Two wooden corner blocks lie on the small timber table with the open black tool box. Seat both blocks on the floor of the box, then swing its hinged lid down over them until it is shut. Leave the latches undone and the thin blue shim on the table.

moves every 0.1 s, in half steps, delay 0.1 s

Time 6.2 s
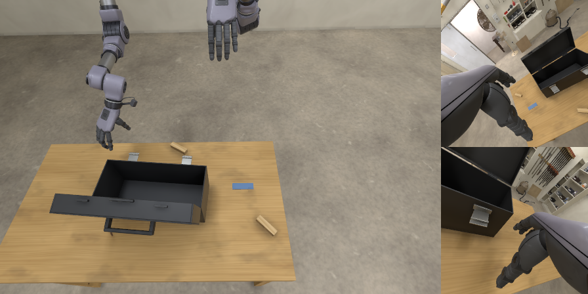C555 R390688391501600498451498413096t515488623i526605624m505606625r484606622l460602603e383632495 L497592405500600500499500600096t515512623i526395624m505394625r484394622l460398603e523606471

hold
R500498500t500503501i500497501m500496500r500496500l501497501
R500494500t500507501i499493501m500493500r501493500l501495503
R500494500t500510501i499490501m500490500r501490500l501493503
Rt500511500i499490500m500490500r501490500l501494503
Rt500510500i499491500m500489500r501490500l501495502
Rt500510500i499490500m500489500r501490500l501494502
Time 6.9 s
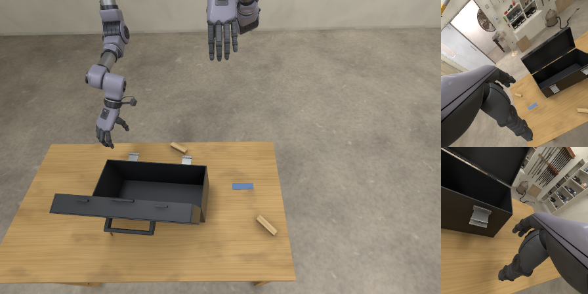C555 R390687391501600498451498413081t515499624i525594626m505596625r485595622l462595607e383632495 L497592405500600500499500600096t515512623i526395624m505394625r484394622l460398603e523606471

Rt500511500i499490500m500489500r501490500l502492502
Rt500506500i499490500m500490500r501490500l502491501
Rt500504500i500496500m500495500r500495500l502493501
Rt500504500i500497500m500496500r500496500l501495500
Rl501496500
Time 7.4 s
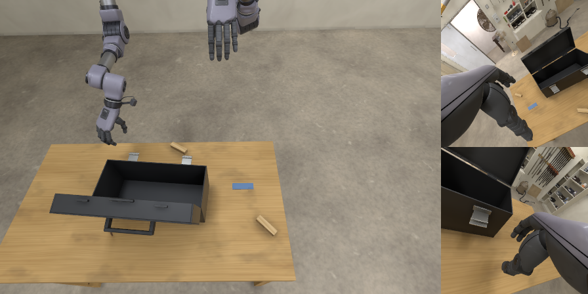C555 R390687391501600498451498413054t515511624i523580626m505580625r486580622l464583609e383632495 L497592405500600500499500600096t515512623i526395624m505394625r484394622l460398603e523606471

R496500499499500502500t500501500i500498500m500499500
R488500498495500507500t500508499i500494499m500497499
R476502495491500512500t500501500i500499500m500501500
R464502494488500521500i500501500m500501500
R451498494483498528500
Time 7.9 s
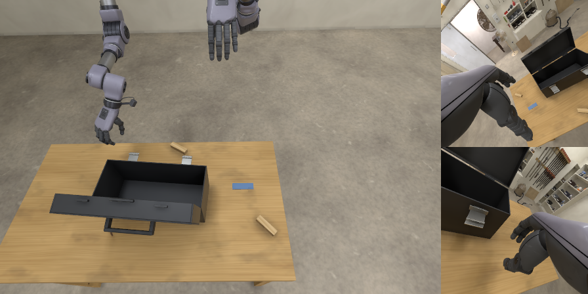C555 R387687391496600494451493413044t515518624i523576625m505577625r486579622l465579609e383632496 L497592405500600500499500600096t515512623i526395624m505394625r484394622l460398603e523606471

R445494493478494534500
R439490491475490542500
R439482491475486548500
R444474495473482552500
R454468497473474552500
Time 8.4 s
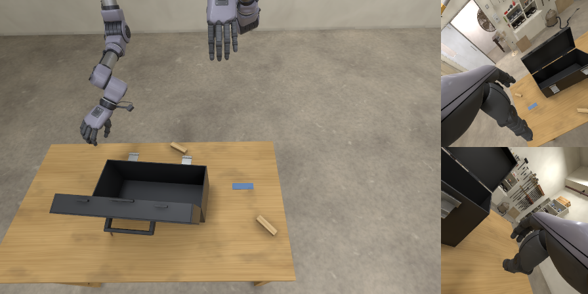C555 R371684387463589473467460415048t515515624i523578626m505579625r486579622l465579609e382635502 L497592405500600500499500600096t515512623i526395624m505394625r484394622l460398603e523606471

R469464497474466554500
R488460493476456555500
R513462490480446550500
R531470493485440544500
R540484501494440538500
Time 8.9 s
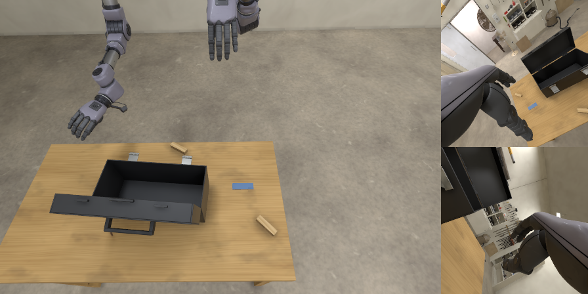C555 R364672384445554437524438426048t515515624i523578626m505579625r486579622l465579609e378638513 L497592405500600500499500600096t515512623i526395624m505394625r484394622l460398603e523606471

R543498510501442535500
R540510518507446533500
R535520525511452528500
R528526528514460525500
R517526528514468520500
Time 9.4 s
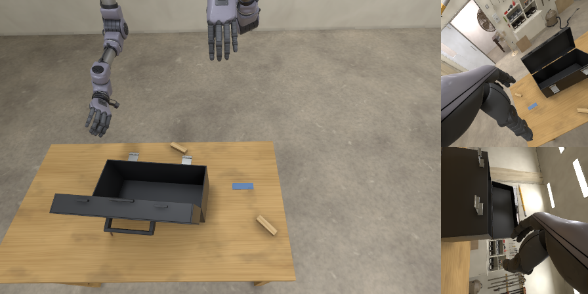C555 R377673387470541414576455452048t515515624i523578626m505579625r486579622l465579609e373638518 L497592405500600500499500600096t515512623i526395624m505394625r484394622l460398603e523606471

R512524524513474516500
R507520520511482511500
R502512511506490507500
R500504504503496503500
hold
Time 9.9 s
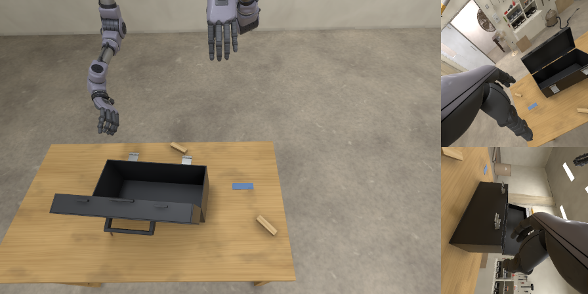C555 R380678393482547413590471466048t515515624i523578626m505579625r486579622l465579609e371638520 L497592405500600500499500600096t515512623i526395624m505394625r484394622l460398603e523606471

hold
R512494502504494500500
R525488508511484500500
R537480515521476502500
R545474522528472505500
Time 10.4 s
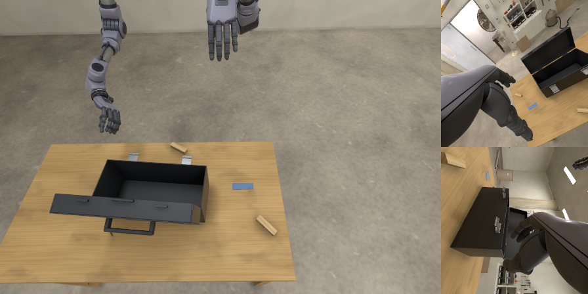C555 R383677394487551415592473470048t515515624i523578626m505579625r486579622l465579609e372638519 L497592405500600500499500600096t515512623i526395624m505394625r484394622l460398603e523606471

R554468527533470509500
R555464530535470509500
R554462532535472509500
R550464532532474510500
R541468527527478508500
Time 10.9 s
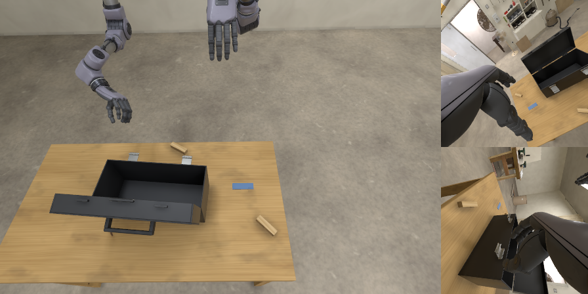C555 R397670402503573432599486490048t515515624i523578626m505579625r486579622l465579609e380638515 L497592405500600500499500600096t515512623i526395624m505394625r484394622l460398603e523606471

R527476519517486505500
R513488510510492502500
R505496504
hold
R500500500
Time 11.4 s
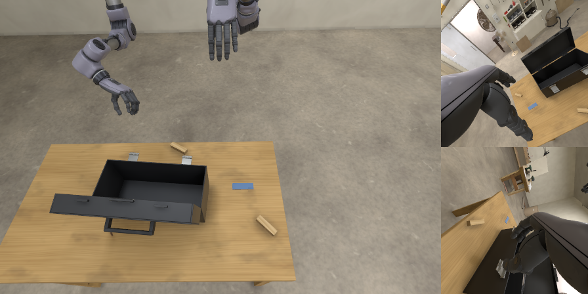C555 R404665407507583444600492500048t515515624i523578626m505579625r486579622l465579609e386637510 L497592405500600500499500600096t515512623i526395624m505394625r484394622l460398603e523606471

hold
B504500505
B512500513
B521500521
B530501530
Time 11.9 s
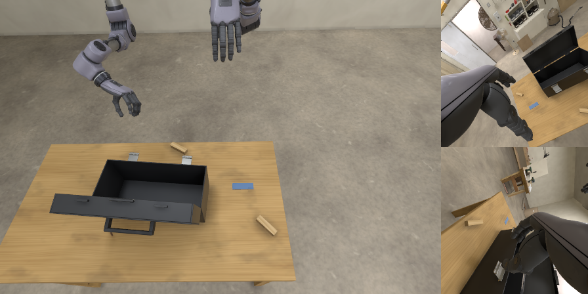C555 R407665404509583445600491503048t515515624i523578626m505579625r486579622l465579609e386637507 L500592403500600500497500600096t515512623i526395624m505394625r484394622l460398603e524606471

B537501538
B544501545
B550502552
B556503558
B561503563
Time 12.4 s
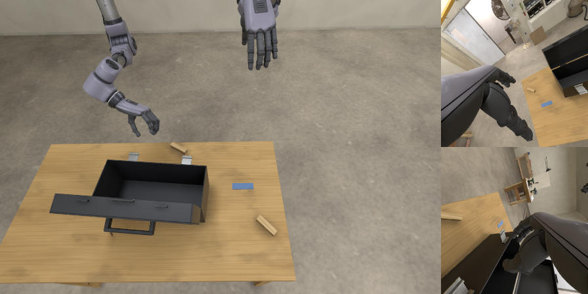C555 R432665377518583447598492520048t515515624i523578626m505579625r486579622l465579609e394637478 L524592393500600500480500598096t515512623i526395624m505394625r484394622l460398603e535606464

B564503566
B568504570
B569504572
B568504571
B568504570
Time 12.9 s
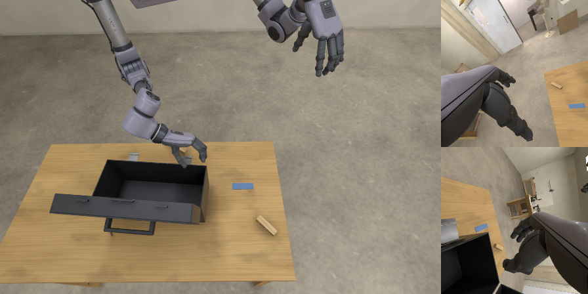C555 R480665346531583453589492544048t515515624i523578626m505579625r486579622l465579609e416637434 L565592385500600500455500589096t515512623i526395624m505394625r484394622l460398603e556606457

B566504568
B563504565
B560503562
B555502557
B549502551
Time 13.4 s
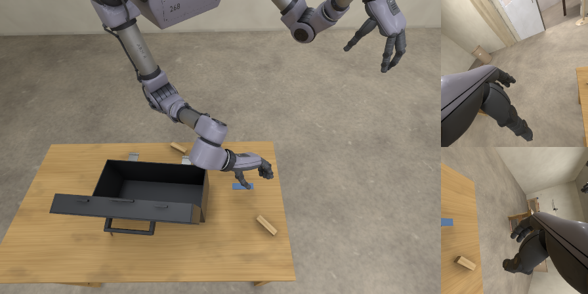C555 R532665329542583462575492565048t515515624i523578626m505579625r486579622l465579609e448637397 L604592388500600500434500575096t515512623i526395624m505394625r484394622l460398603e578606456

B543502545
B535501536
B527500528
B519500521
B511500512
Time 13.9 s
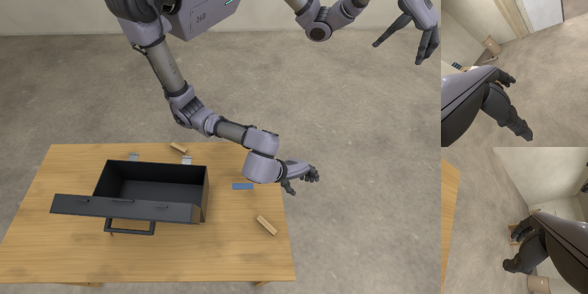C555 R563665325547583469565492576048t515515624i523578626m505579625r486579622l465579609e473637379 L626592394500600500424500565096t515512623i526395624m505394625r484394622l460398603e592606458

hold
hold
hold
hold
hold
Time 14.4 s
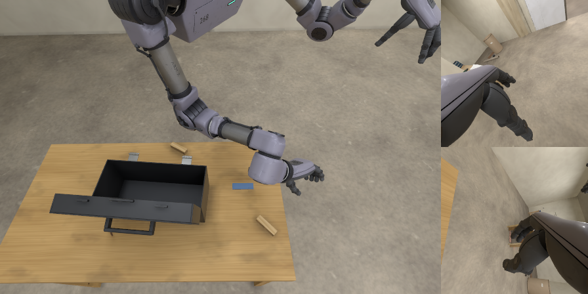C555 R565665325547583470564491577048t515515624i523578626m505579625r486579622l465579609e476637377 L627592395500600500423500564096t515512623i526395624m505394625r484394622l460398603e593606458

hold
R500502500 L500502500
R500514500e500514500 L500514500e500514500
R500532500e500532500 L500532500e500532500
R499544502e500542500 L500546500e499544502
R500548500e498542499 L500550500e497546503
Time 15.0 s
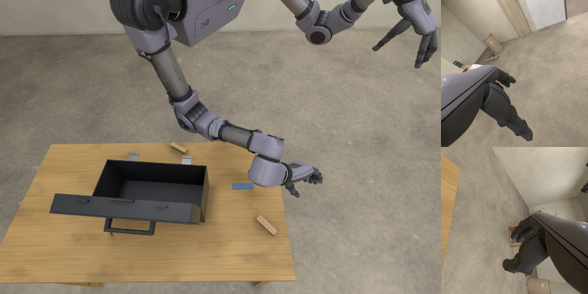C555 R566670325547583470564491577048t515515624i523578626m505579625r486579622l465579609e476640377 L628597395500600500423500564096t515512623i526395624m505394625r484394622l460398603e593610458

R500548500e498542499 L500548500e497544503
R500542500e500540500 L500540500e500540500
R500528500e502538501 L500528500e506532496
R500512500e503526499 Le506518496
L500502500
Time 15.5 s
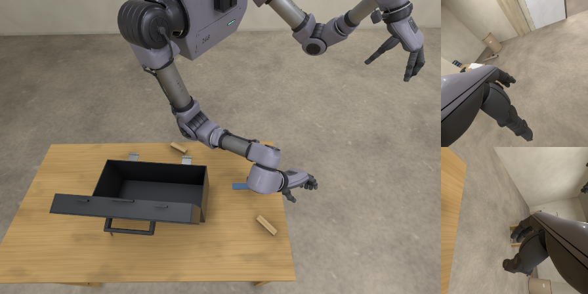C555 R566681325547583470564491577048t515515624i523578626m505579625r486579622l465579609e476651377 L628608395500600500423500564096t515512623i526395624m505394625r484394622l460398603e593621458

hold
hold
R500502500
R498504499
R489516496
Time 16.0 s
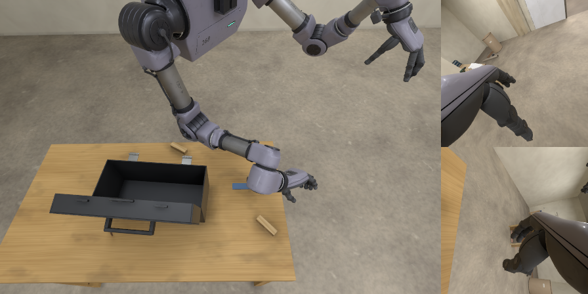C555 R566680325547583470564491577048t515515624i523578626m505579625r486579622l465579609e476652377 L628607395500600500423500564096t515512623i526395624m505394625r484394622l460398603e593622458

R476534491498500499500
R462552483496502499500
R450568479494504498500
R442576477494504500500
R440574479494504498500
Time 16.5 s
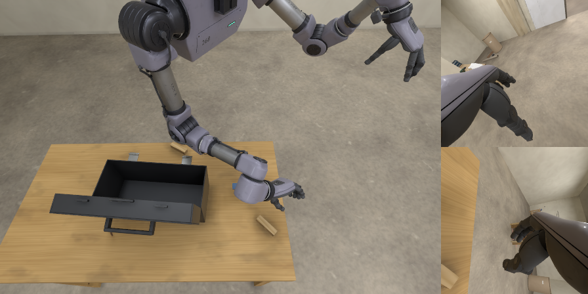C555 R556694321548581466565493576048t515515624i523578626m505579625r486579622l465579609e466654375 L628607395500600500423500564096t515512623i526395624m505394625r484394622l460398603e593622458

R440572479494504498500
R438572478494504498500
R453554484494504498500
R466536489496504499500
R483518495
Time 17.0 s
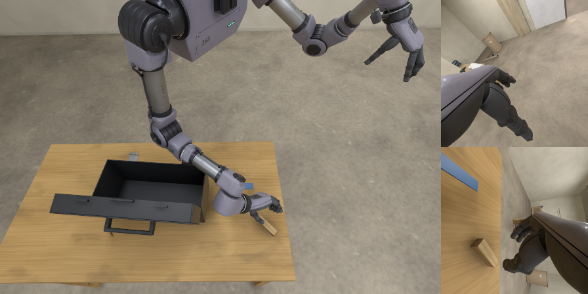C555 R541711315548579461568496573048t515515624i523578626m505579625r486579622l465579609e451654372 L628607395500600500423500564096t515512623i526395624m505394625r484394622l460398603e593622458

hold
hold
hold
R502512494
R505526491
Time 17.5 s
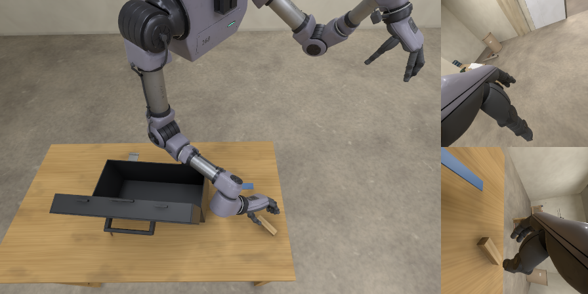C555 R540713315548578460568496573048t515515624i523578626m505579625r486579622l465579609e449654372 L628607395500600500423500564096t515512623i526395624m505394625r484394622l460398603e593622458

R508536486
R508544486498500499500
R510544487
R510538491
R509532493
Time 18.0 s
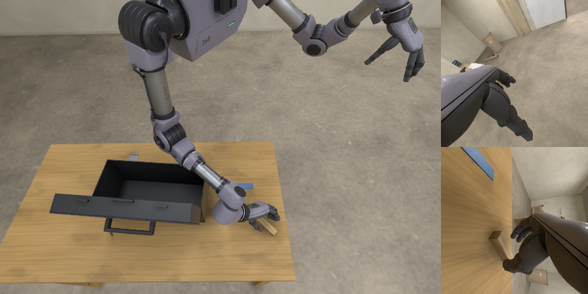C555 R542723311548578460568496573048t515515624i523578626m505579625r486579622l465579609e455653367 L628607395500600500423500564096t515512623i526395624m505394625r484394622l460398603e593622458

R506524496t500502500i500498500m500498500r500498500l500498500
R503516497t500505500i500495500m500495500r500495500l501495500
R503510497i500495500r500495500l501495500
Rt500505500i500495500m500495500r500495500l501496500
Rt500502500i500498500m500499500
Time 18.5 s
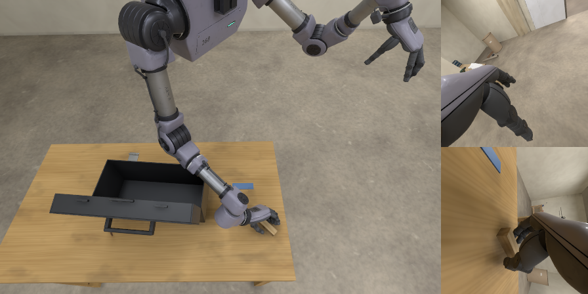C555 R544729310548578460568496573039t515519624i523573626m505574625r487574622l466574609e459652364 L628607395500600500423500564096t515512623i526395624m505394625r484394622l460398603e593622458

Rt500508499i500495499m500498500
Rt500501500i500497500m500498500r500497500l501497500
Rt500503500i499494500m500494500r501494500l501494500
Rt500505500m500492500l502491500
Rt500509500i500495500m500495500r500495500l501495500
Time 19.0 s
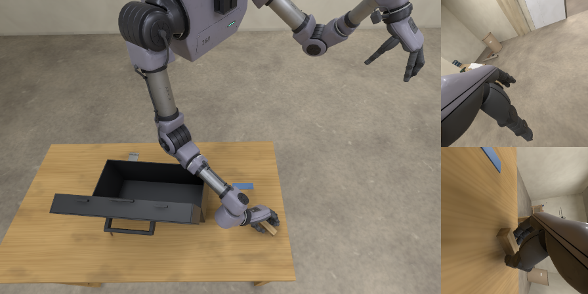C555 R544729310548578460568496573029t515524624i522567625m505569625r487568622l467569609e460652364 L628607395500600500423500564096t515512623i526395624m505394625r484394622l460398603e593622458

Rt500504500i500495500m500495500r500495500l501495500
Rt500499500i500499500m500499500r500494500l501496500
Rt501507498i500495498m500497499
Rt502516495i499492497m500497498
Rt502521493i499490497m500495498
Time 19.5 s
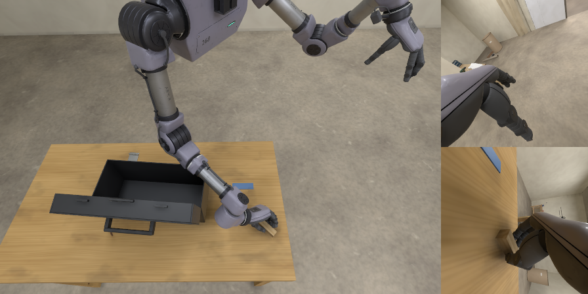C555 R544729310548578460568496573021t515528624i522564625m505564625r488560622l469561609e460652364 L628607395500600500423500564096t515512623i526395624m505394625r484394622l460398603e593622458

hold
Ri499489497m500493498r500499500l500499500
Ri499488496
hold
hold
R500490500
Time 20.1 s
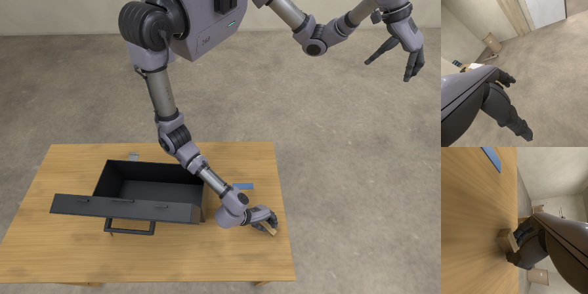C555 R543729310548578460568496573019t515531623i522564625m505565625r488559622l469560609e460652364 L628607395500600500423500564096t515512623i526395624m505394625r484394622l460398603e593622458

R500478500
R500454500
R501428498500498500500
R501412498502498501500
R503404497502498501500
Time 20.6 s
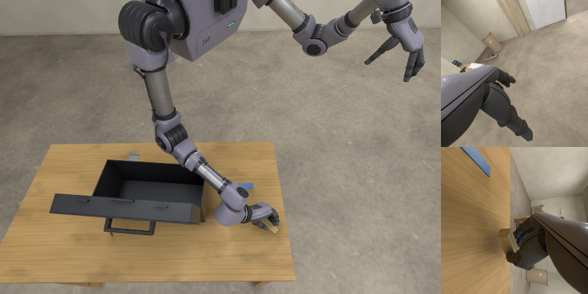C555 R543719310548578460568496574019t515530624i522564625m505565625r488559622l469560609e455653366 L628607395500600500423500564096t515512623i526395624m505394625r484394622l460398603e593622458

R503404497502498501500
R501400496
R501404498
R500406500
R500406500
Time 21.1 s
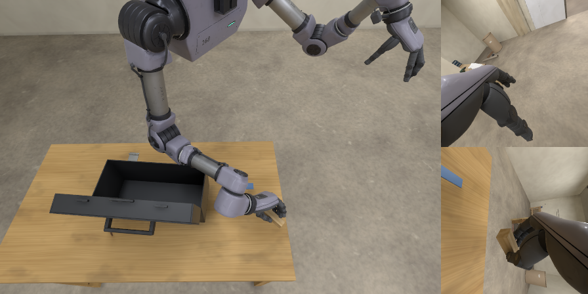C555 R544692310548579461567496574019t515530624i522564625m505565625r488559622l469560609e450653366 L628607395500600500423500564096t515512623i526395624m505394625r484394622l460398603e593622458

R500410500498502499500
R499430502
R501452503
R500476500
R500492500
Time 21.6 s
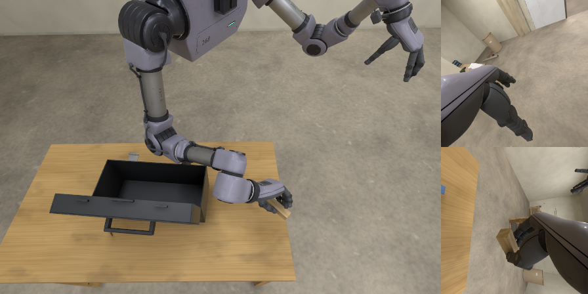C555 R544671310548578460568496574019t515530624i522564625m505565625r488559622l469560609e449652362 L628607395500600500423500564096t515512623i526395624m505394625r484394622l460398603e593622458

hold
hold
B499500499
B492500495
B481500486
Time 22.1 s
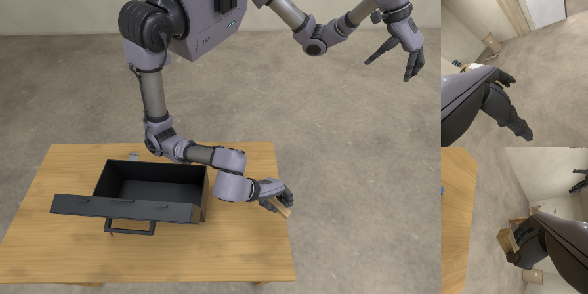C555 R543670310548578460568496574019t515530624i522564625m505565625r488559622l469560609e448652362 L628607395500600500423500564096t515512623i526395624m505394625r484394622l460398603e593622458

B467501477
B455502469
B446502462
B441502458
B440502457
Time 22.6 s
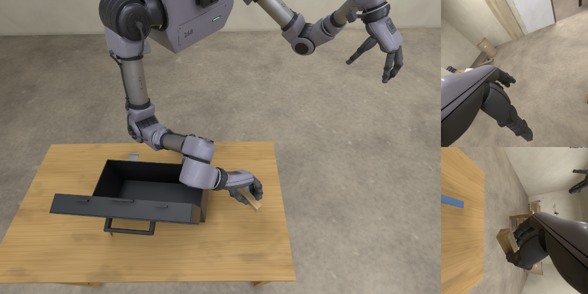C555 R517670318544578456574496567019t515530624i522564625m505565625r488559622l469560609e427652378 L609607394500600500429500571096t515512623i526395624m505394625r484394622l460398603e581622460

Rt503518495m500492497 B442502458
B447502462
B454502468
B465501475
B478500484
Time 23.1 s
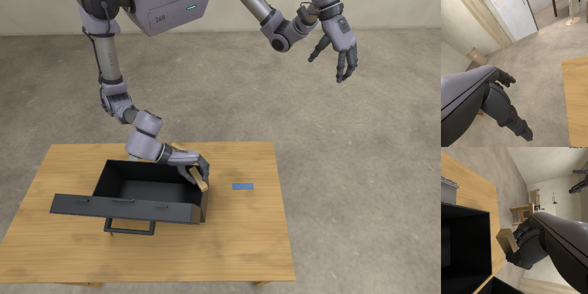C555 R477670336537578450583496555019t515530624i522564625m505564625r488559622l469560609e398652408 L579608397500600500441500581096t515512623i526395624m505394625r484394622l460398603e562622466

B491500493
hold
hold
hold
hold
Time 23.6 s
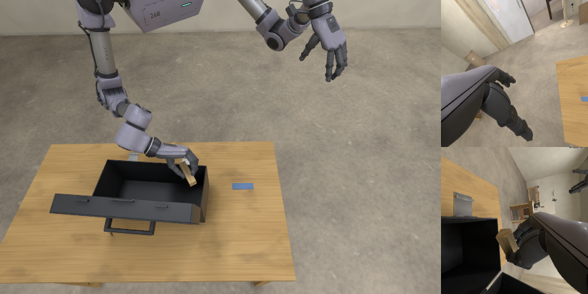C555 R470670339535578449585496552019t516530624i522564625m505564625r488559622l469560609e393652415 L574607398500600500443500582096t515512623i526395624m505394625r484394622l460398603e558622468

hold
R490504487500494500500
R479506477500486500500
R473506470500484500500
R475506475500486500500
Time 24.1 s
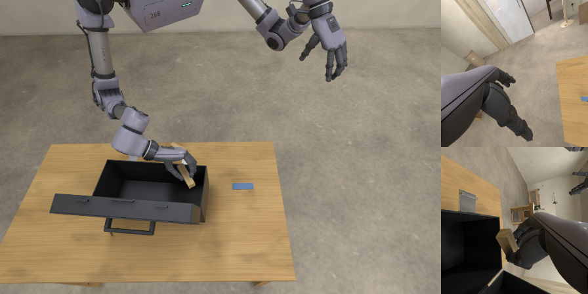C555 R468670337538578450582496557019t516530624i522564625m505564625r488559622l469560609e389650410 L574607398500600500443500582096t515512623i526395624m505394625r484394622l460398603e558622468

R484504485500492500500
hold
R500500500
hold
R500502500
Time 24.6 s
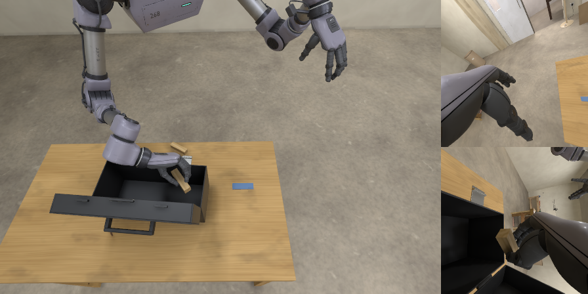C555 R465671334541578453578496562019t516530624i522564625m505564625r488559622l469560609e384647405 L574607398500600500443500582096t515512623i526395624m505394625r484394622l460398603e558622468

R501520498
R501542498501498498500
R501566498
R499586497
R500598500
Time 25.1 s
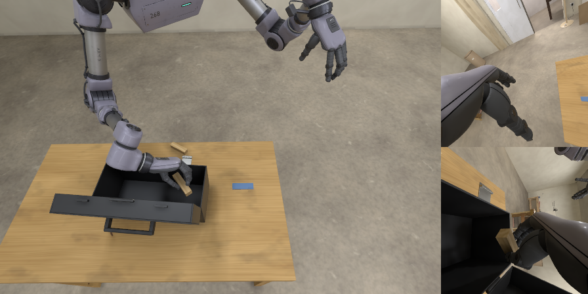C555 R465680333542578454578495563019t516530624i522564625m505564625r488559622l469560609e386648406 L574607398500600500443500582096t515512623i526395624m505394625r484394622l460398603e558622468

R500598500
R500600500
R499600502
R501592503
R500582500
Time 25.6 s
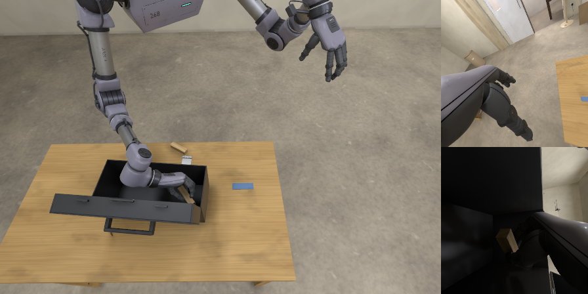C555 R465707333542578454578495563019t516530624i522564625m505564625r488559622l469560609e394650408 L574607398500600500443500582096t515512623i526395624m505394625r484394622l460398603e558622468

R500566500
R500554500
R500542500
R500530500
R500518500
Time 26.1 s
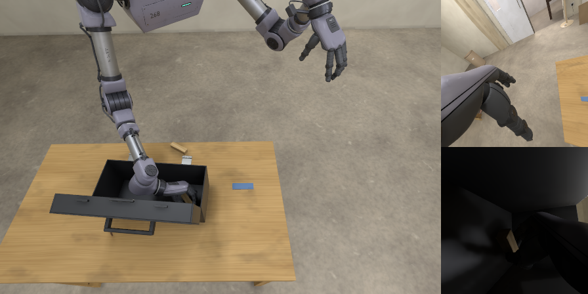C555 R465725333542578454578495563019t516530624i522564625m505564625r488559622l469560609e401649404 L574607398500600500443500582096t515512623i526395624m505394625r484394622l460398603e558622468

R500512500
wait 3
Rt501510498i500494499m500496499
Rt501500500i500499500m500499500
Rt500499500i500501500m500501500r500501500l500501500
hold
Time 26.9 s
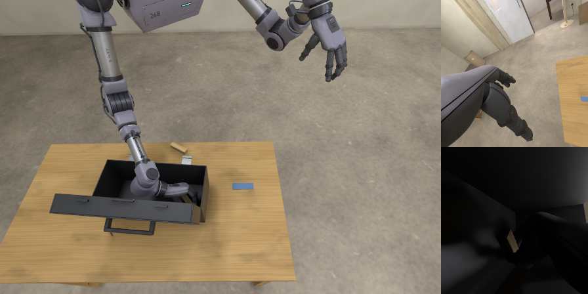C555 R465728333542578453578496563020t515529624i522564625m505565625r488559622l469560609e403649403 L574607398500600500443500582096t515512623i526395624m505394625r484394622l460398603e558622468

Rt500500499i500501500m500501500r500502500l500502500
Rt500499500i500501500m500501500r500502500l500502500
Rt500496500i500504500m500504500r500504500l499504500
hold
Ri500502500m500502500r500505500l499505500
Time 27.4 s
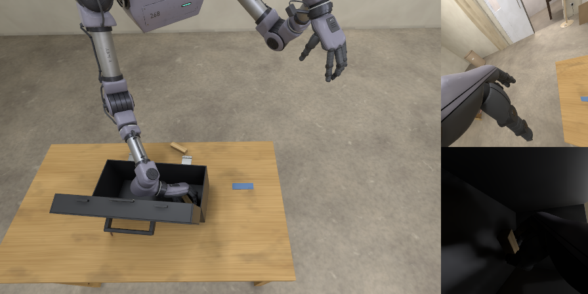C555 R465728333542578454578496563025t515527624i522567625m505567625r488562622l469563609e403649403 L574607398500600500443500582096t515512623i526395624m505394625r484394622l460398603e558622468

Rr499507500l499506500
R500494500t500498500i500503500m500502500r499508500l499507500
R500484500t500495500i501505500m500505500r499508500l498508500
R498462499l499505500
R498432499
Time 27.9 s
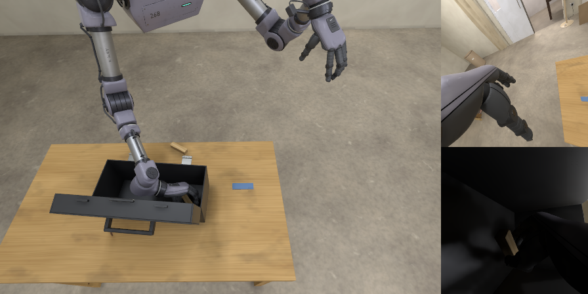C555 R465726333542578454578495563034t515522624i523571625m505571626r487572622l467572609e402649404 L574607398500600500443500582096t515512623i526395624m505394625r484394622l460398603e558622468

R500410500i500501500
R500398500
R501390498
R501390498
R501390498t500499500i500501500m500501500r500501500l500501500
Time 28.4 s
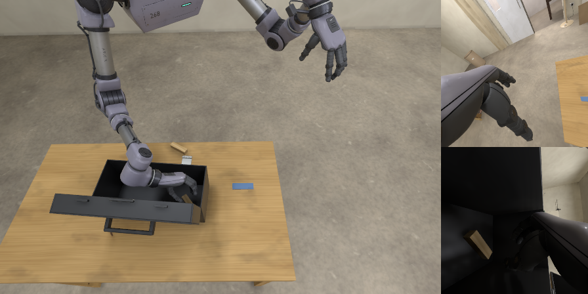C555 R465702333541578454578496563040t515519624i523574625m505574626r487575622l466575609e392650409 L574607398500600500443500582096t515512623i526395624m505394625r484394622l460398603e558622468

R501392498
R499398508t500497500i500503500m500503500r500503500l499503500
R496408522500496500500t500496500i500504500m500504500r500503500l499504500
R489434549502488501500t500497500m500503500
R480470580502482501500
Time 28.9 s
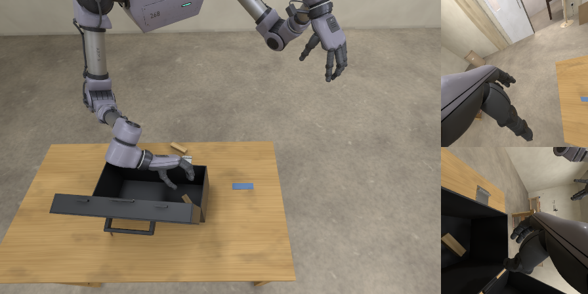C555 R464673335542578454577496563045t515517624i523577625m505577626r487577622l466578609e383647406 L574607398500600500443500582096t515512623i526395624m505394625r484394622l460398603e558622468

R473504601502478501500
R472522605501478503500
R472530599503478503500
R472538594506480502500
R470546593506482502500
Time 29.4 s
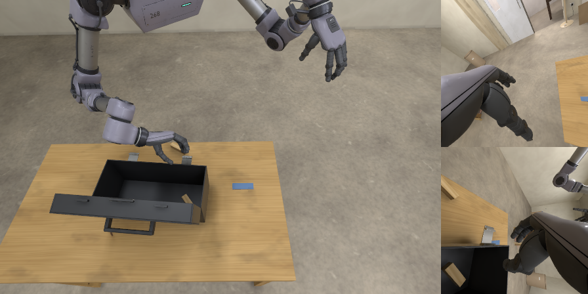C555 R458673361548580463564497577048t515515624i523578625m505579626r486578622l465579609e369645418 L574607398500600500443500582096t515512623i526395624m505394625r484394622l460398603e558622468

R471554592504484500500
R472560583504486500500
R472566577504490500500
R471572575504492501500
R471576575502492501500
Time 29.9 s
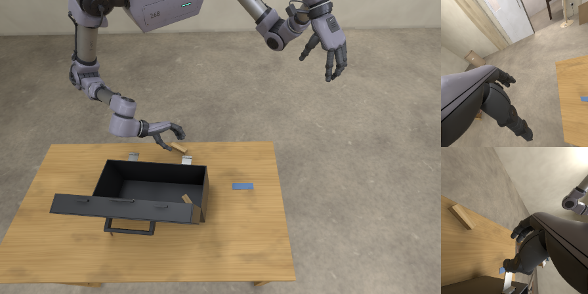C555 R450688385552581473553494584048t515515624i523578625m505579626r486578622l465579609e362643436 L574607398500600500443500582096t515512623i526395624m505394625r484394622l460398603e558622468

R472576573
R471574568499498502500
R473566563499498504500
R481550548
R488530530
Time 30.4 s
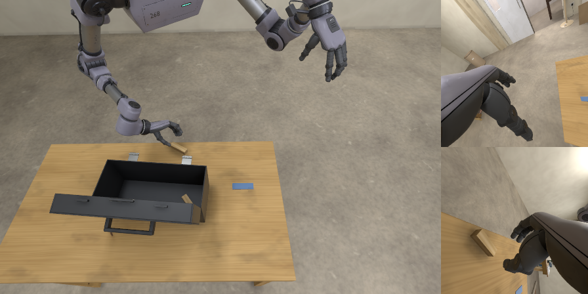C555 R442708405552582475550494587048t515515624i523578625m505579626r486578622l465579609e364642456 L574607398500600500443500582096t515512623i526395624m505394625r484394622l460398603e558622468

R496512511499500502500
hold
R500500500
hold
R501506498
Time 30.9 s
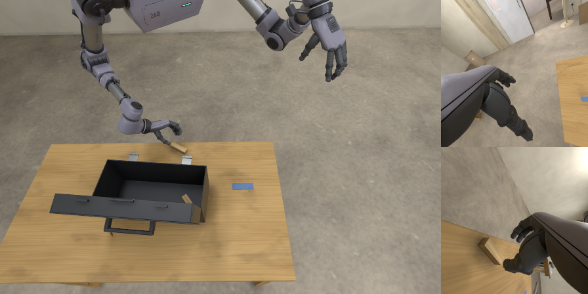C555 R441712408551582475550495587048t515515624i523578625m505579626r486578622l465579609e366641459 L574607398500600500443500582096t515512623i526395624m505394625r484394622l460398603e558622468

R505518498
R510532495
R513544494498498499500
R514548492
R513544494
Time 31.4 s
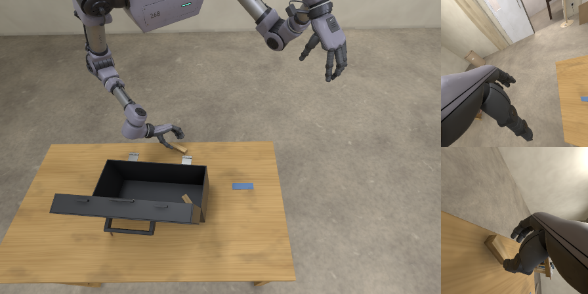C555 R443720407552582475549496587048t515515624i523578625m505579626r486578622l465579609e370644458 L574607398500600500443500582096t515512623i526395624m505394625r484394622l460398603e558622468

R510536495
R508528497
R506520496t500504500i500496500m500496500r500496500l501497500
R503514497t500506500i500495500m500494500r500495500l501495500
R501508498i500495500r500495500
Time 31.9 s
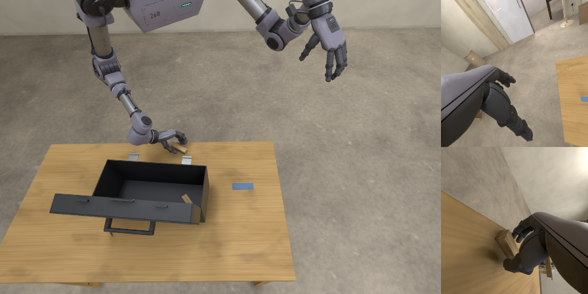C555 R445729406552582475549496587044t515517624i523576625m505576626r487576622l466577609e377647456 L574607398500600500443500582096t515512623i526395624m505394625r484394622l460398603e558622468

Rt500501500i500499500m500499500r500497500l501496500
Rt501506499i500496499m500498499r500498500
Rt501512498i499493499m500497499r500495500l501494500
Rt502518496i499490498m500495498
Rt501517495i499490498m500494498r500495500l501495500
Rt501513496i499491498m500494499r500496500l501496500
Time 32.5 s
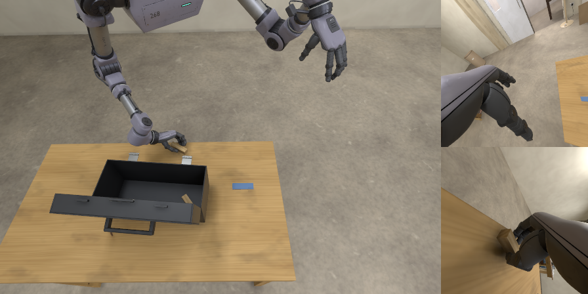C555 R445729406552582475549496587023t516531622i522568624m505570624r487569622l467569609e378648455 L574607398500600500443500582096t515512623i526395624m505394625r484394622l460398603e558622468

Rt501511497i499490498
Rm500494499r500497500
Rt502513496i499490498l500498500
Rt502514496r500498500
Rm500494499r500498500l500498500
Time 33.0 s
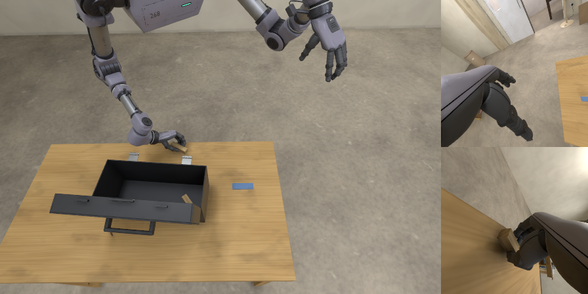C555 R445729406552582475549496587019t515532622i522566625m505567624r488564622l468565609e378648455 L574607398500600500443500582096t515512623i526395624m505394625r484394622l460398603e558622468

R500494500
R500484500t502515495i499489497r500498500l500498500
R499462497
R497432492502502501500
R489414479502506501500t502516495m500494498r500496499
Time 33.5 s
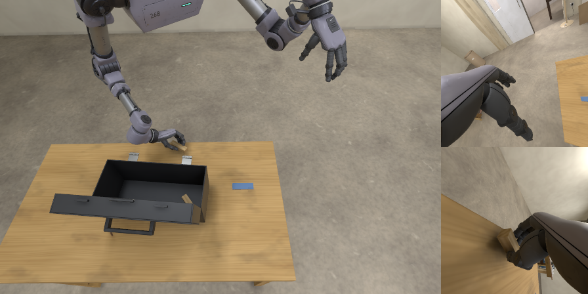C555 R445725406552582475549496587019t515532623i522566625m505567625r488562622l469562609e376647456 L574607398500600500443500582096t515512623i526395624m505394625r484394622l460398603e558622468

R485406462504512501500
R483406450504514501500
R486408443503512503500
R490412438501512503500
R496414432499512504500
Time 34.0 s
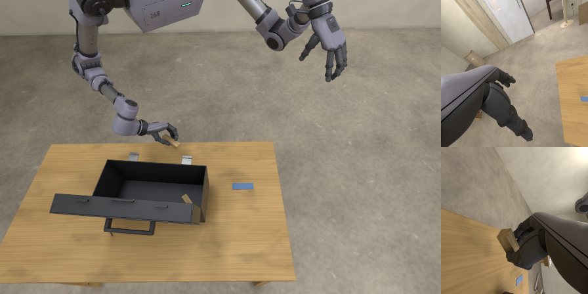C555 R441700395547584472557495582019t516532623i522566625m505566625r488561622l469562609e359640448 L574607398500600500443500582096t515512623i526395624m505394625r484394622l460398603e558622468

R503420426499512504500r500498499
R509428422497514501500
R510438414494514498500
R508448407494516498500
R504462401496518499500
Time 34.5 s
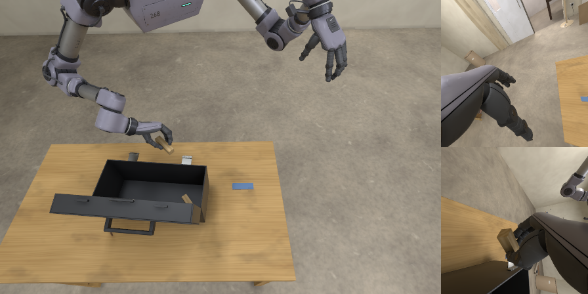C555 R442679374541584465567498574019t516532623i522566625m505566625r488562622l469562609e347631423 L574607398500600500443500582096t515512623i526395624m505394625r484394622l460398603e558622468

R501476399496518499500
R495486397497518497500
R489492397500520496500
R486496409500518496500
R488498433500514496500
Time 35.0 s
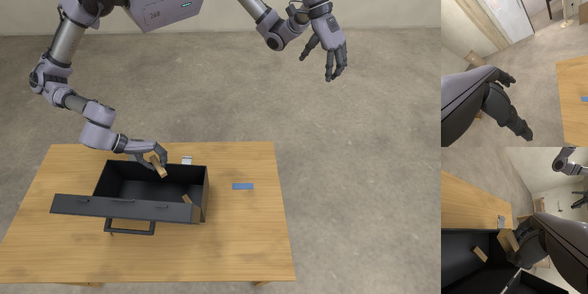C555 R441672346536583457579497561019t516532623i522566625m505566625r488562622l469562609e349626406 L574607398500600500443500582096t515512623i526395624m505394625r484394622l460398603e558622468

R491500458500510496500
R496500481
hold
hold
hold
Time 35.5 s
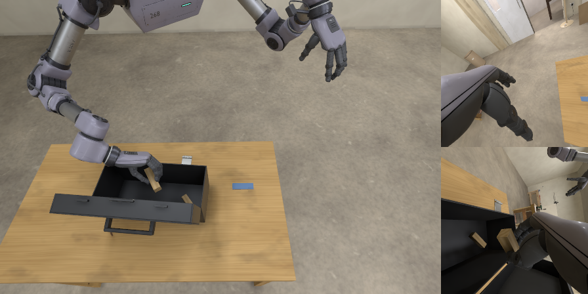C555 R439672335535582455583495556019t516532623i522566625m505566625r488562622l469562609e350626402 L574607398500600500443500582096t515512623i526395624m505394625r484394622l460398603e558622468

R506518500499500502500
R513542501
R516566502
R510584502
R504594501
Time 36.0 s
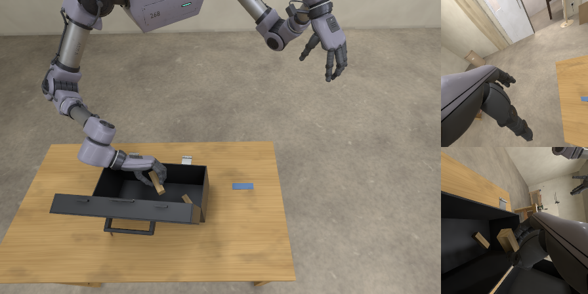C555 R441681335535582454583496556019t516532623i522566625m505566625r488562622l469562609e358634406 L574607398500600500443500582096t515512623i526395624m505394625r484394622l460398603e558622468

R499598502
R498598499
R498598499
R500592500
R499582502
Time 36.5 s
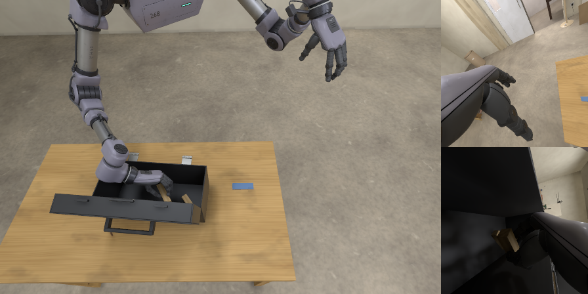C555 R442708335535582454583496556019t516532623i522566625m505566625r488562622l469562609e373645411 L574607398500600500443500582096t515512623i526395624m505394625r484394622l460398603e558622468

R500568500
R500552500
R498542499
R498530499
R500520500
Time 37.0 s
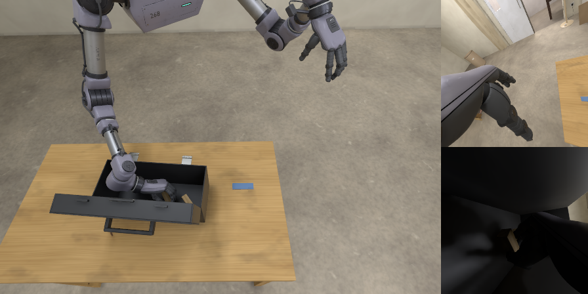C555 R442725335535582454583496556019t516532623i522566625m505566625r488562622l469562609e383648409 L574607398500600500443500582096t515512623i526395624m505394625r484394622l460398603e558622468

R500510500
R500504500
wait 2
Rt500508498i500495499m500497499r500499500
Rt500501500i500499500m500499500r500500501
Rt500499500i500501500m500501500r500501500l500501500
hold
Rt500499500i500501500m500501500r500502500l500502500
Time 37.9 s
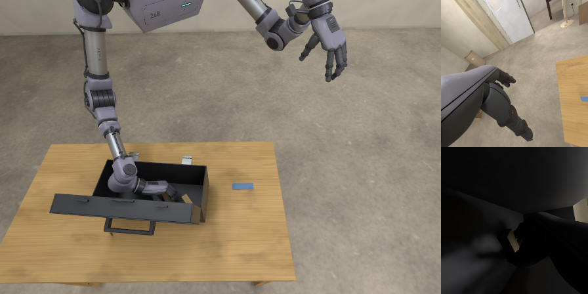C555 R442728335535582454583496556022t515530623i522567625m505567625r488562622l469562609e384648408 L574607398500600500443500582096t515512623i526395624m505394625r484394622l460398603e558622468

Ri500502500m500502500r500502500l500502500
Rt500499500r500502500
Ri500503500m500501500l500501500
R500496500t500498500i500505500m500502500r500503500l499503500
R500486500t500493500i501509500m500505500r499508500l498508500
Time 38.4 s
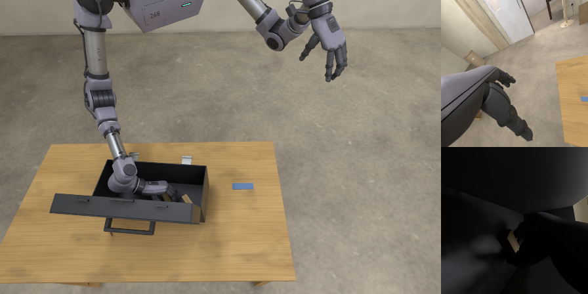C555 R442728335535582454583496556025t515529623i522569625m505569625r488564622l468565609e384648408 L574607398500600500443500582096t515512623i526395624m505394625r484394622l460398603e558622468

R500464500t500492500i501506500r499510500l498510500
R498434499t500493500i500502500
R500410500t500496501
R500398500i500499501
R500392500
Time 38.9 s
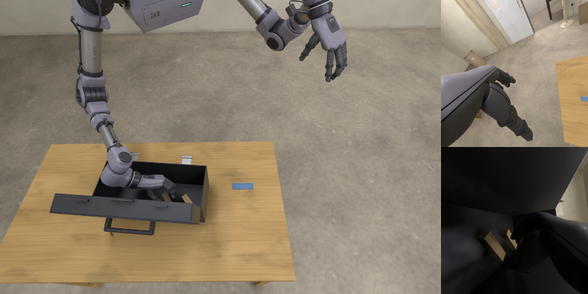C555 R442712335534582454583496555040t515520624i523575625m505574625r487575622l466575609e376646411 L574607398500600500443500582096t515512623i526395624m505394625r484394622l460398603e558622468

R501390498
R501390498t500497500i500503500m500504500r500503500l499503500
R503392499
R503392499501502498500
R501392496503504497500t500495500i500504500m500504500r500504500l499504500
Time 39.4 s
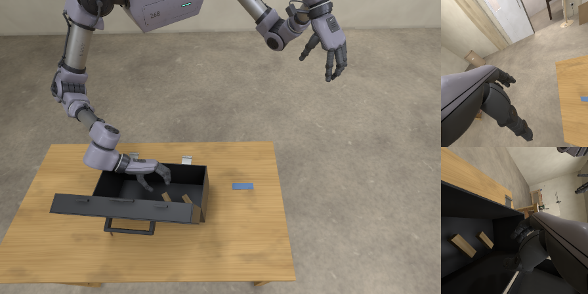C555 R442682335534582454583496555045t515517624i523577626m505577625r487577622l466578609e360637407 L574607398500600500443500582096t515512623i526395624m505394625r484394622l460398603e558622468

R505398487507514492500t500493500i501507500m500507500r499507500l499507500
R510404474517532485500t500490500i501509500m500509500r499510500l498509500
R513416466523542479500t500489500i501510500m500510500r499511500
R510428463525544475500t500489500i501511500m500511500r499511500l499506499
R506440462527544474500t500489500i501511500m500511500r499510499l498509497
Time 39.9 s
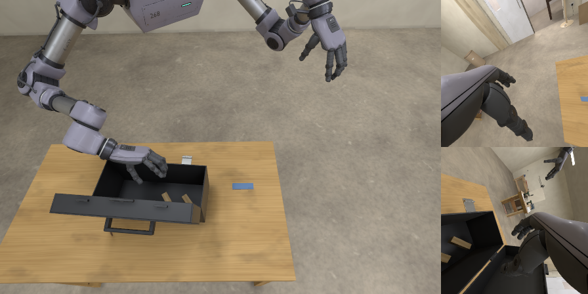C555 R444656330533584457593480531069t515505625i524589626m505589625r485590622l463588609e348621397 L574607398500600500443500582096t515512623i526395624m505394625r484394622l460398603e558622468

R504448461527544474500t500491500i501508500m500508500r499508499l498508497
R503454460527542476500t500495500
R499456459529542475500m500502500r500502500
R496460460530540477500
R494464461530540479500
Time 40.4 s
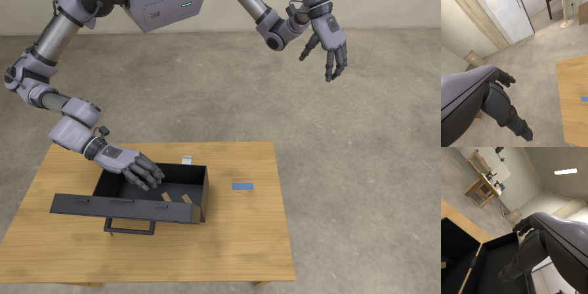C555 R445642319537587467588456484090t515494625i525599626m505599625r484600621l461597606e345614393 L574607398500600500443500582096t515512623i526395624m505394625r484394622l460398603e558622468

R493468463531540480500
R491470462533540481500
R487474463532542484500
R484476464531546486500
R483480466530546488500
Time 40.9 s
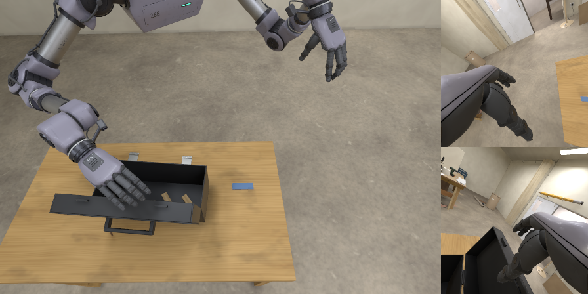C555 R442634310541588479566455440090t515494625i525599626m505599625r484600621l461597606e348616391 L574607398500600500443500582096t515512623i526395624m505394625r484394622l460398603e558622468

R481482467528548487500
R476486467526550489500
R474490468523550490500
R472494468521550491500
R469500469518550492500
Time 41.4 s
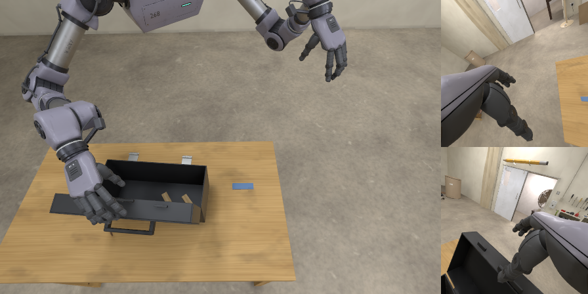C555 R436630300543589482525469408090t515494625i525599626m505599625r484600621l461597606e355621389 L574607398500600500443500582096t515512623i526395624m505394625r484394622l460398603e558622468

R472504472516546493500
R478506479512536496500
R485504488507522498500
hold
hold
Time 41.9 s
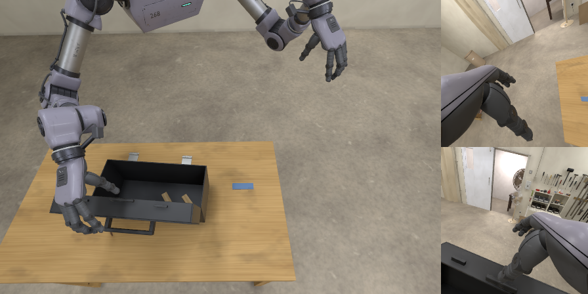C555 R430630294541589478492479402090t515494625i525599626m505599625r484600621l461597606e365628388 L574607398500600500443500582096t515512623i526395624m505394625r484394622l460398603e558622468

R500502500
R500502500500500500500
R501512503i500501500r500499500
R501530509t500506501i500498500m500498500
R501550515t500501500i500499500m500499500r500499500
R501568520t500503500i500499500m500499500
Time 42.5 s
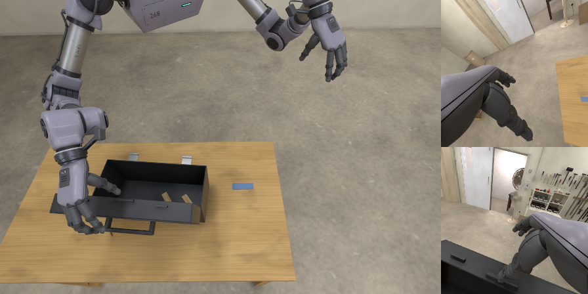C555 R430633295540589478492479402089t515495625i525599626m505599625r485599621l461597606e365630390 L574607398500600500443500582096t515512623i526395624m505394625r484394622l460398603e558622468

R500574522t500508501i500496501m500497500r500499500l500499500
R501566520t500498500i500501500m500499500
R501556513t500503500i500498500m500498500r500495500l501497502
R501546509t500496499i500502499r500498500
R502526511t500501499i500498499m500495500r500496500l501495502
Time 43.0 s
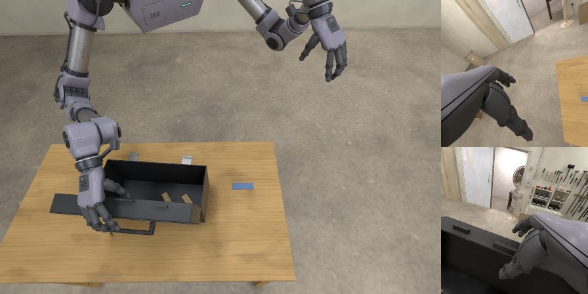C555 R430651300540589478492479402083t515499625i525597626m505596625r485597621l462595606e367637400 L574607398500600500443500582096t515512623i526395624m505394625r484394622l460398603e558622468

R501508520496500500500t500501499i500497499m500495500r500495500l501496502
R502492529493502502500t500506500i499494500m500495500r501494500l501494502
R503484536490502505500t500504500i499494500m500495500r501494500
R505480547487502506500t500506500i499493500m500495500r500495500l499503499
R506478556485502505500t500508500m500495500r500495500
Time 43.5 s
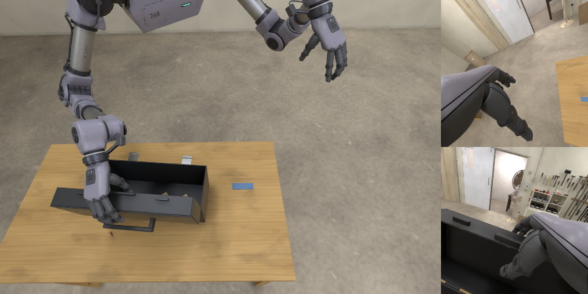C555 R430652306538588473493473404072t515503625i525591625m505590625r485589621l463589609e366640406 L574607398500600500443500582096t515512623i526395624m505394625r484394622l460398603e558622468

R508482568483502506500t500504500i499495500m500495500r500495500
R509490576481502505500t500503500i500496500m500496500
R510498579481504505500t500502500i500497500m500499500r500496500
R507506580480504507500t500510499i500494500m500499499
R509514583480502507500t500499500i500500501m500501500r500502500l502490503
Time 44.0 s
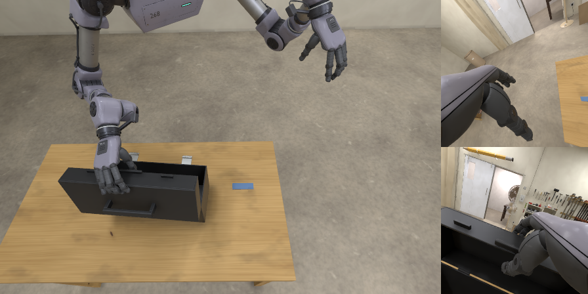C555 R432648324532584457492457410059t515510625i524584625m505584625r486582621l462595607e370647426 L574607398500600500443500582096t515512623i526395624m505394625r484394622l460398603e558622468

R509522583480502507500t500497500i500502500r500504500
R507528571480504507500t500494500m500502501l501494502
R503534553483504506500t500497500l500499500
R502536539485502505500t500498500i500502500m500502500r500502500
R505538532489500502500t500498500r500501500
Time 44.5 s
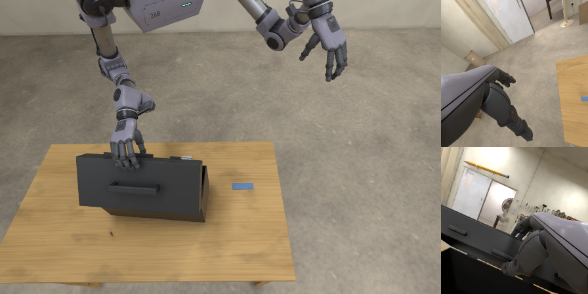C555 R433654343524577441493441420062t515508624i524585625m505585626r486585621l464586610e383648459 L574607398500600500443500582096t515512623i526395624m505394625r484394622l460398603e558622468

R507538526489500502500t500498500i500503500m500502500r500502500l500502500
R504538523490500503500t500498500m500502500
R503536520490500503500t500498500i500503500m500503500r500503500
R501536520488502504500l500501500
R502538522486502503500t501499500m500502500r500502500l500502499
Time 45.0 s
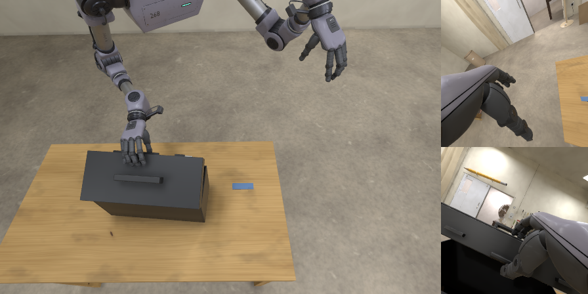C555 R434664350521571433494432427070t515503624i524588625m505588626r486588621l463588609e377644465 L574607398500600500443500582096t515512623i526395624m505394625r484394622l460398603e558622468

R503538525489502502500
R503536525489502502500t501501500
R505530521489500502500
R503524514489500502500t500503500
R501520509491500501500
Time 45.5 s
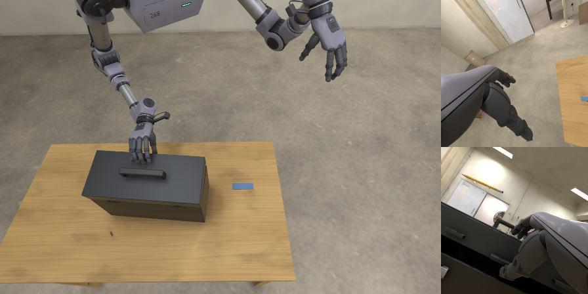C555 R435673357517563424495423436073t515501624i524589625m505590625r485590622l464586610e375643466 L574607398500600500443500582096t515512623i526395624m505394625r484394622l460398603e558622468

R500514504491500501500
R499510504493500502500t500503501
R499508502496500500500t500504501
R499506502496500499500
R500506500496500500500
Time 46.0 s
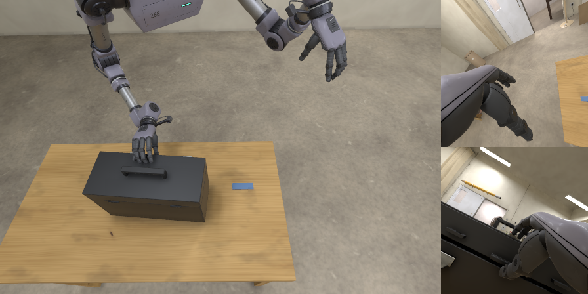C555 R435677358517556419495419442073t515502625i524589625m505590625r485590622l464586610e375643465 L574607398500600500443500582096t515512623i526395624m505394625r484394622l460398603e558622468

R500506500t500504500
R500504500497500501500
R500504500t500504500
R500504500498500499500t500504500
R500502500496500499500
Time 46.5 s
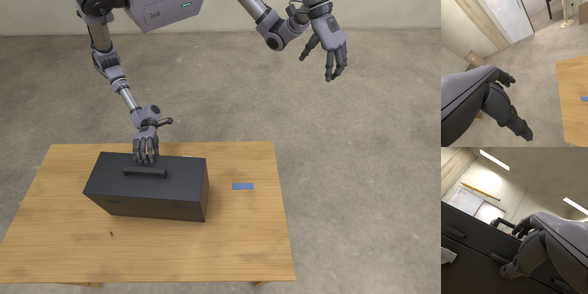C555 R435679358516554417496417445071t515503624i524589625m505590625r485590622l464586610e375644465 L574607398500600500443500582096t515512623i526395624m505394625r484394622l460398603e558622468

R500502500
R500504500497500501500
R500504500
R500504500497500501500
R500504500
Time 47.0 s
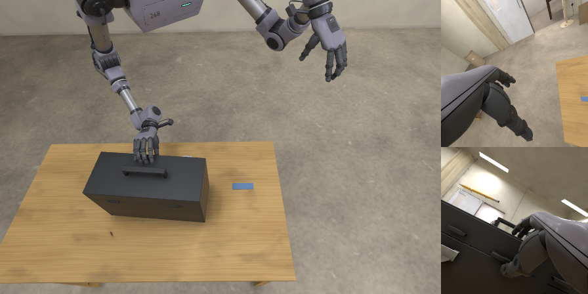C555 R435680359516552416495415447069t515506624i524589625m505590625r485590622l464586610e376644464 L574607398500600500443500582096t515512623i526395624m505394625r484394622l460398603e558622468

R500504500497500501500t500499500
R499504502t500497500
R500504500498500499500
R500502500
Rl499502499
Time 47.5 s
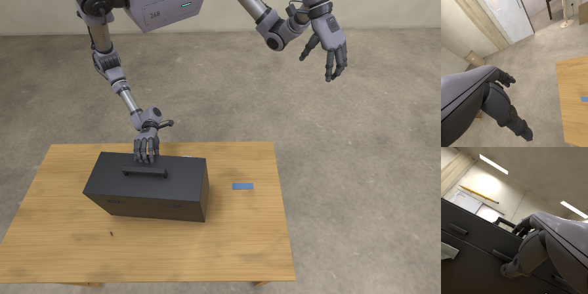C555 R435680359516550415496414449071t515504625i524589625m505591625r485591621l464587610e376645463 L574607398500600500443500582096t515512623i526395624m505394625r484394622l460398603e558622468

Rm500499500l499503499
R501500503t500499500i500502500m500500499r500500501
R501500509l499504499
R501496515t500497500i500503500m500502500r500502500l499506498
R502492522503498499500l499504498
R502480529t500496500i500503500m500503501r500503500l499503499
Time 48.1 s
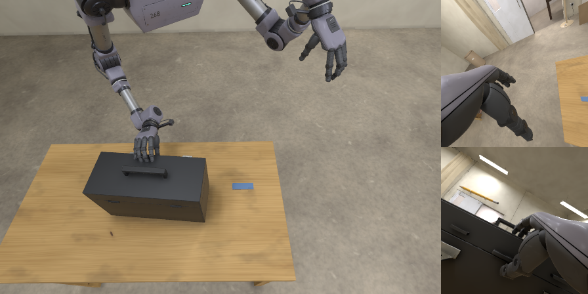C555 R435680360516550415496414449074t515503625i525591625m505591625r485592622l463590609e376644465 L574607398500600500443500582096t515512623i526395624m505394625r484394622l460398603e558622468

R502464533500500500500m500502500r500502500
R502446529t500497500i500503500m500503500r500503500l500502499
R502426522
R502414516
R502408511l499503499
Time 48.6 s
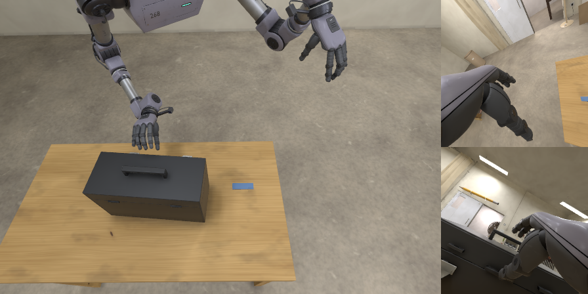C555 R436668368516551415496415448083t515498625i525595626m505595625r485596622l463592608e375638475 L574607398500600500443500582096t515512623i526395624m505394625r484394622l460398603e558622468

R500414506
R499434502
R499460502
R500484500
R500496500
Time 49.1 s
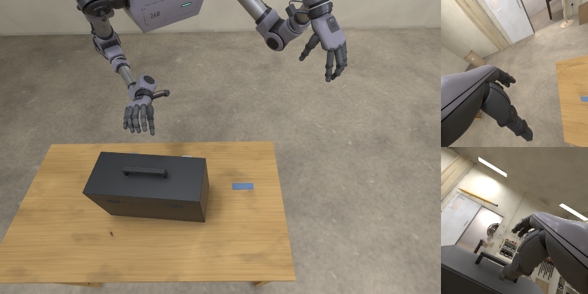C555 R436648370517551416496415448083t515498625i525596626m505596625r485596622l462595607e375634483 L574607398500600500443500582096t515512623i526395624m505394625r484394622l460398603e558622468

hold
hold
hold
hold
hold
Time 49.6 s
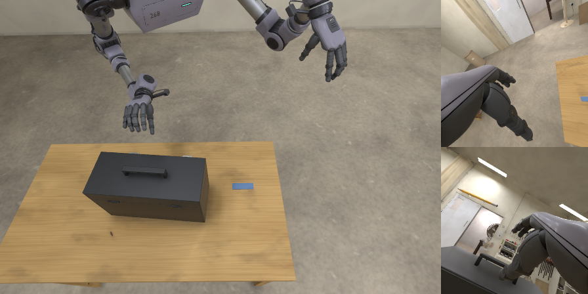C555 R436648370517551415496415448083t515498625i525596626m505596625r485596622l462595607e375634483 L574607398500600500443500582096t515512623i526395624m505394625r484394622l460398603e558622468

hold
hold
hold
hold
hold
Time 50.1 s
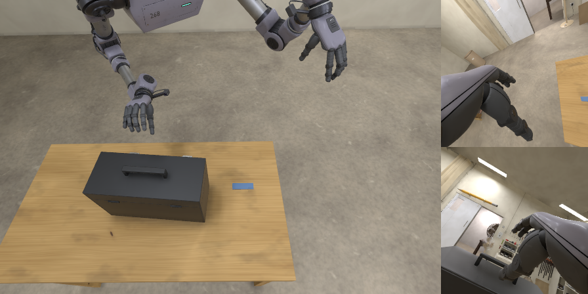C555 R436648370517551415496415448083t515498625i525596626m505596625r485596622l462595607e375634483 L574607398500600500443500582096t515512623i526395624m505394625r484394622l460398603e558622468

done
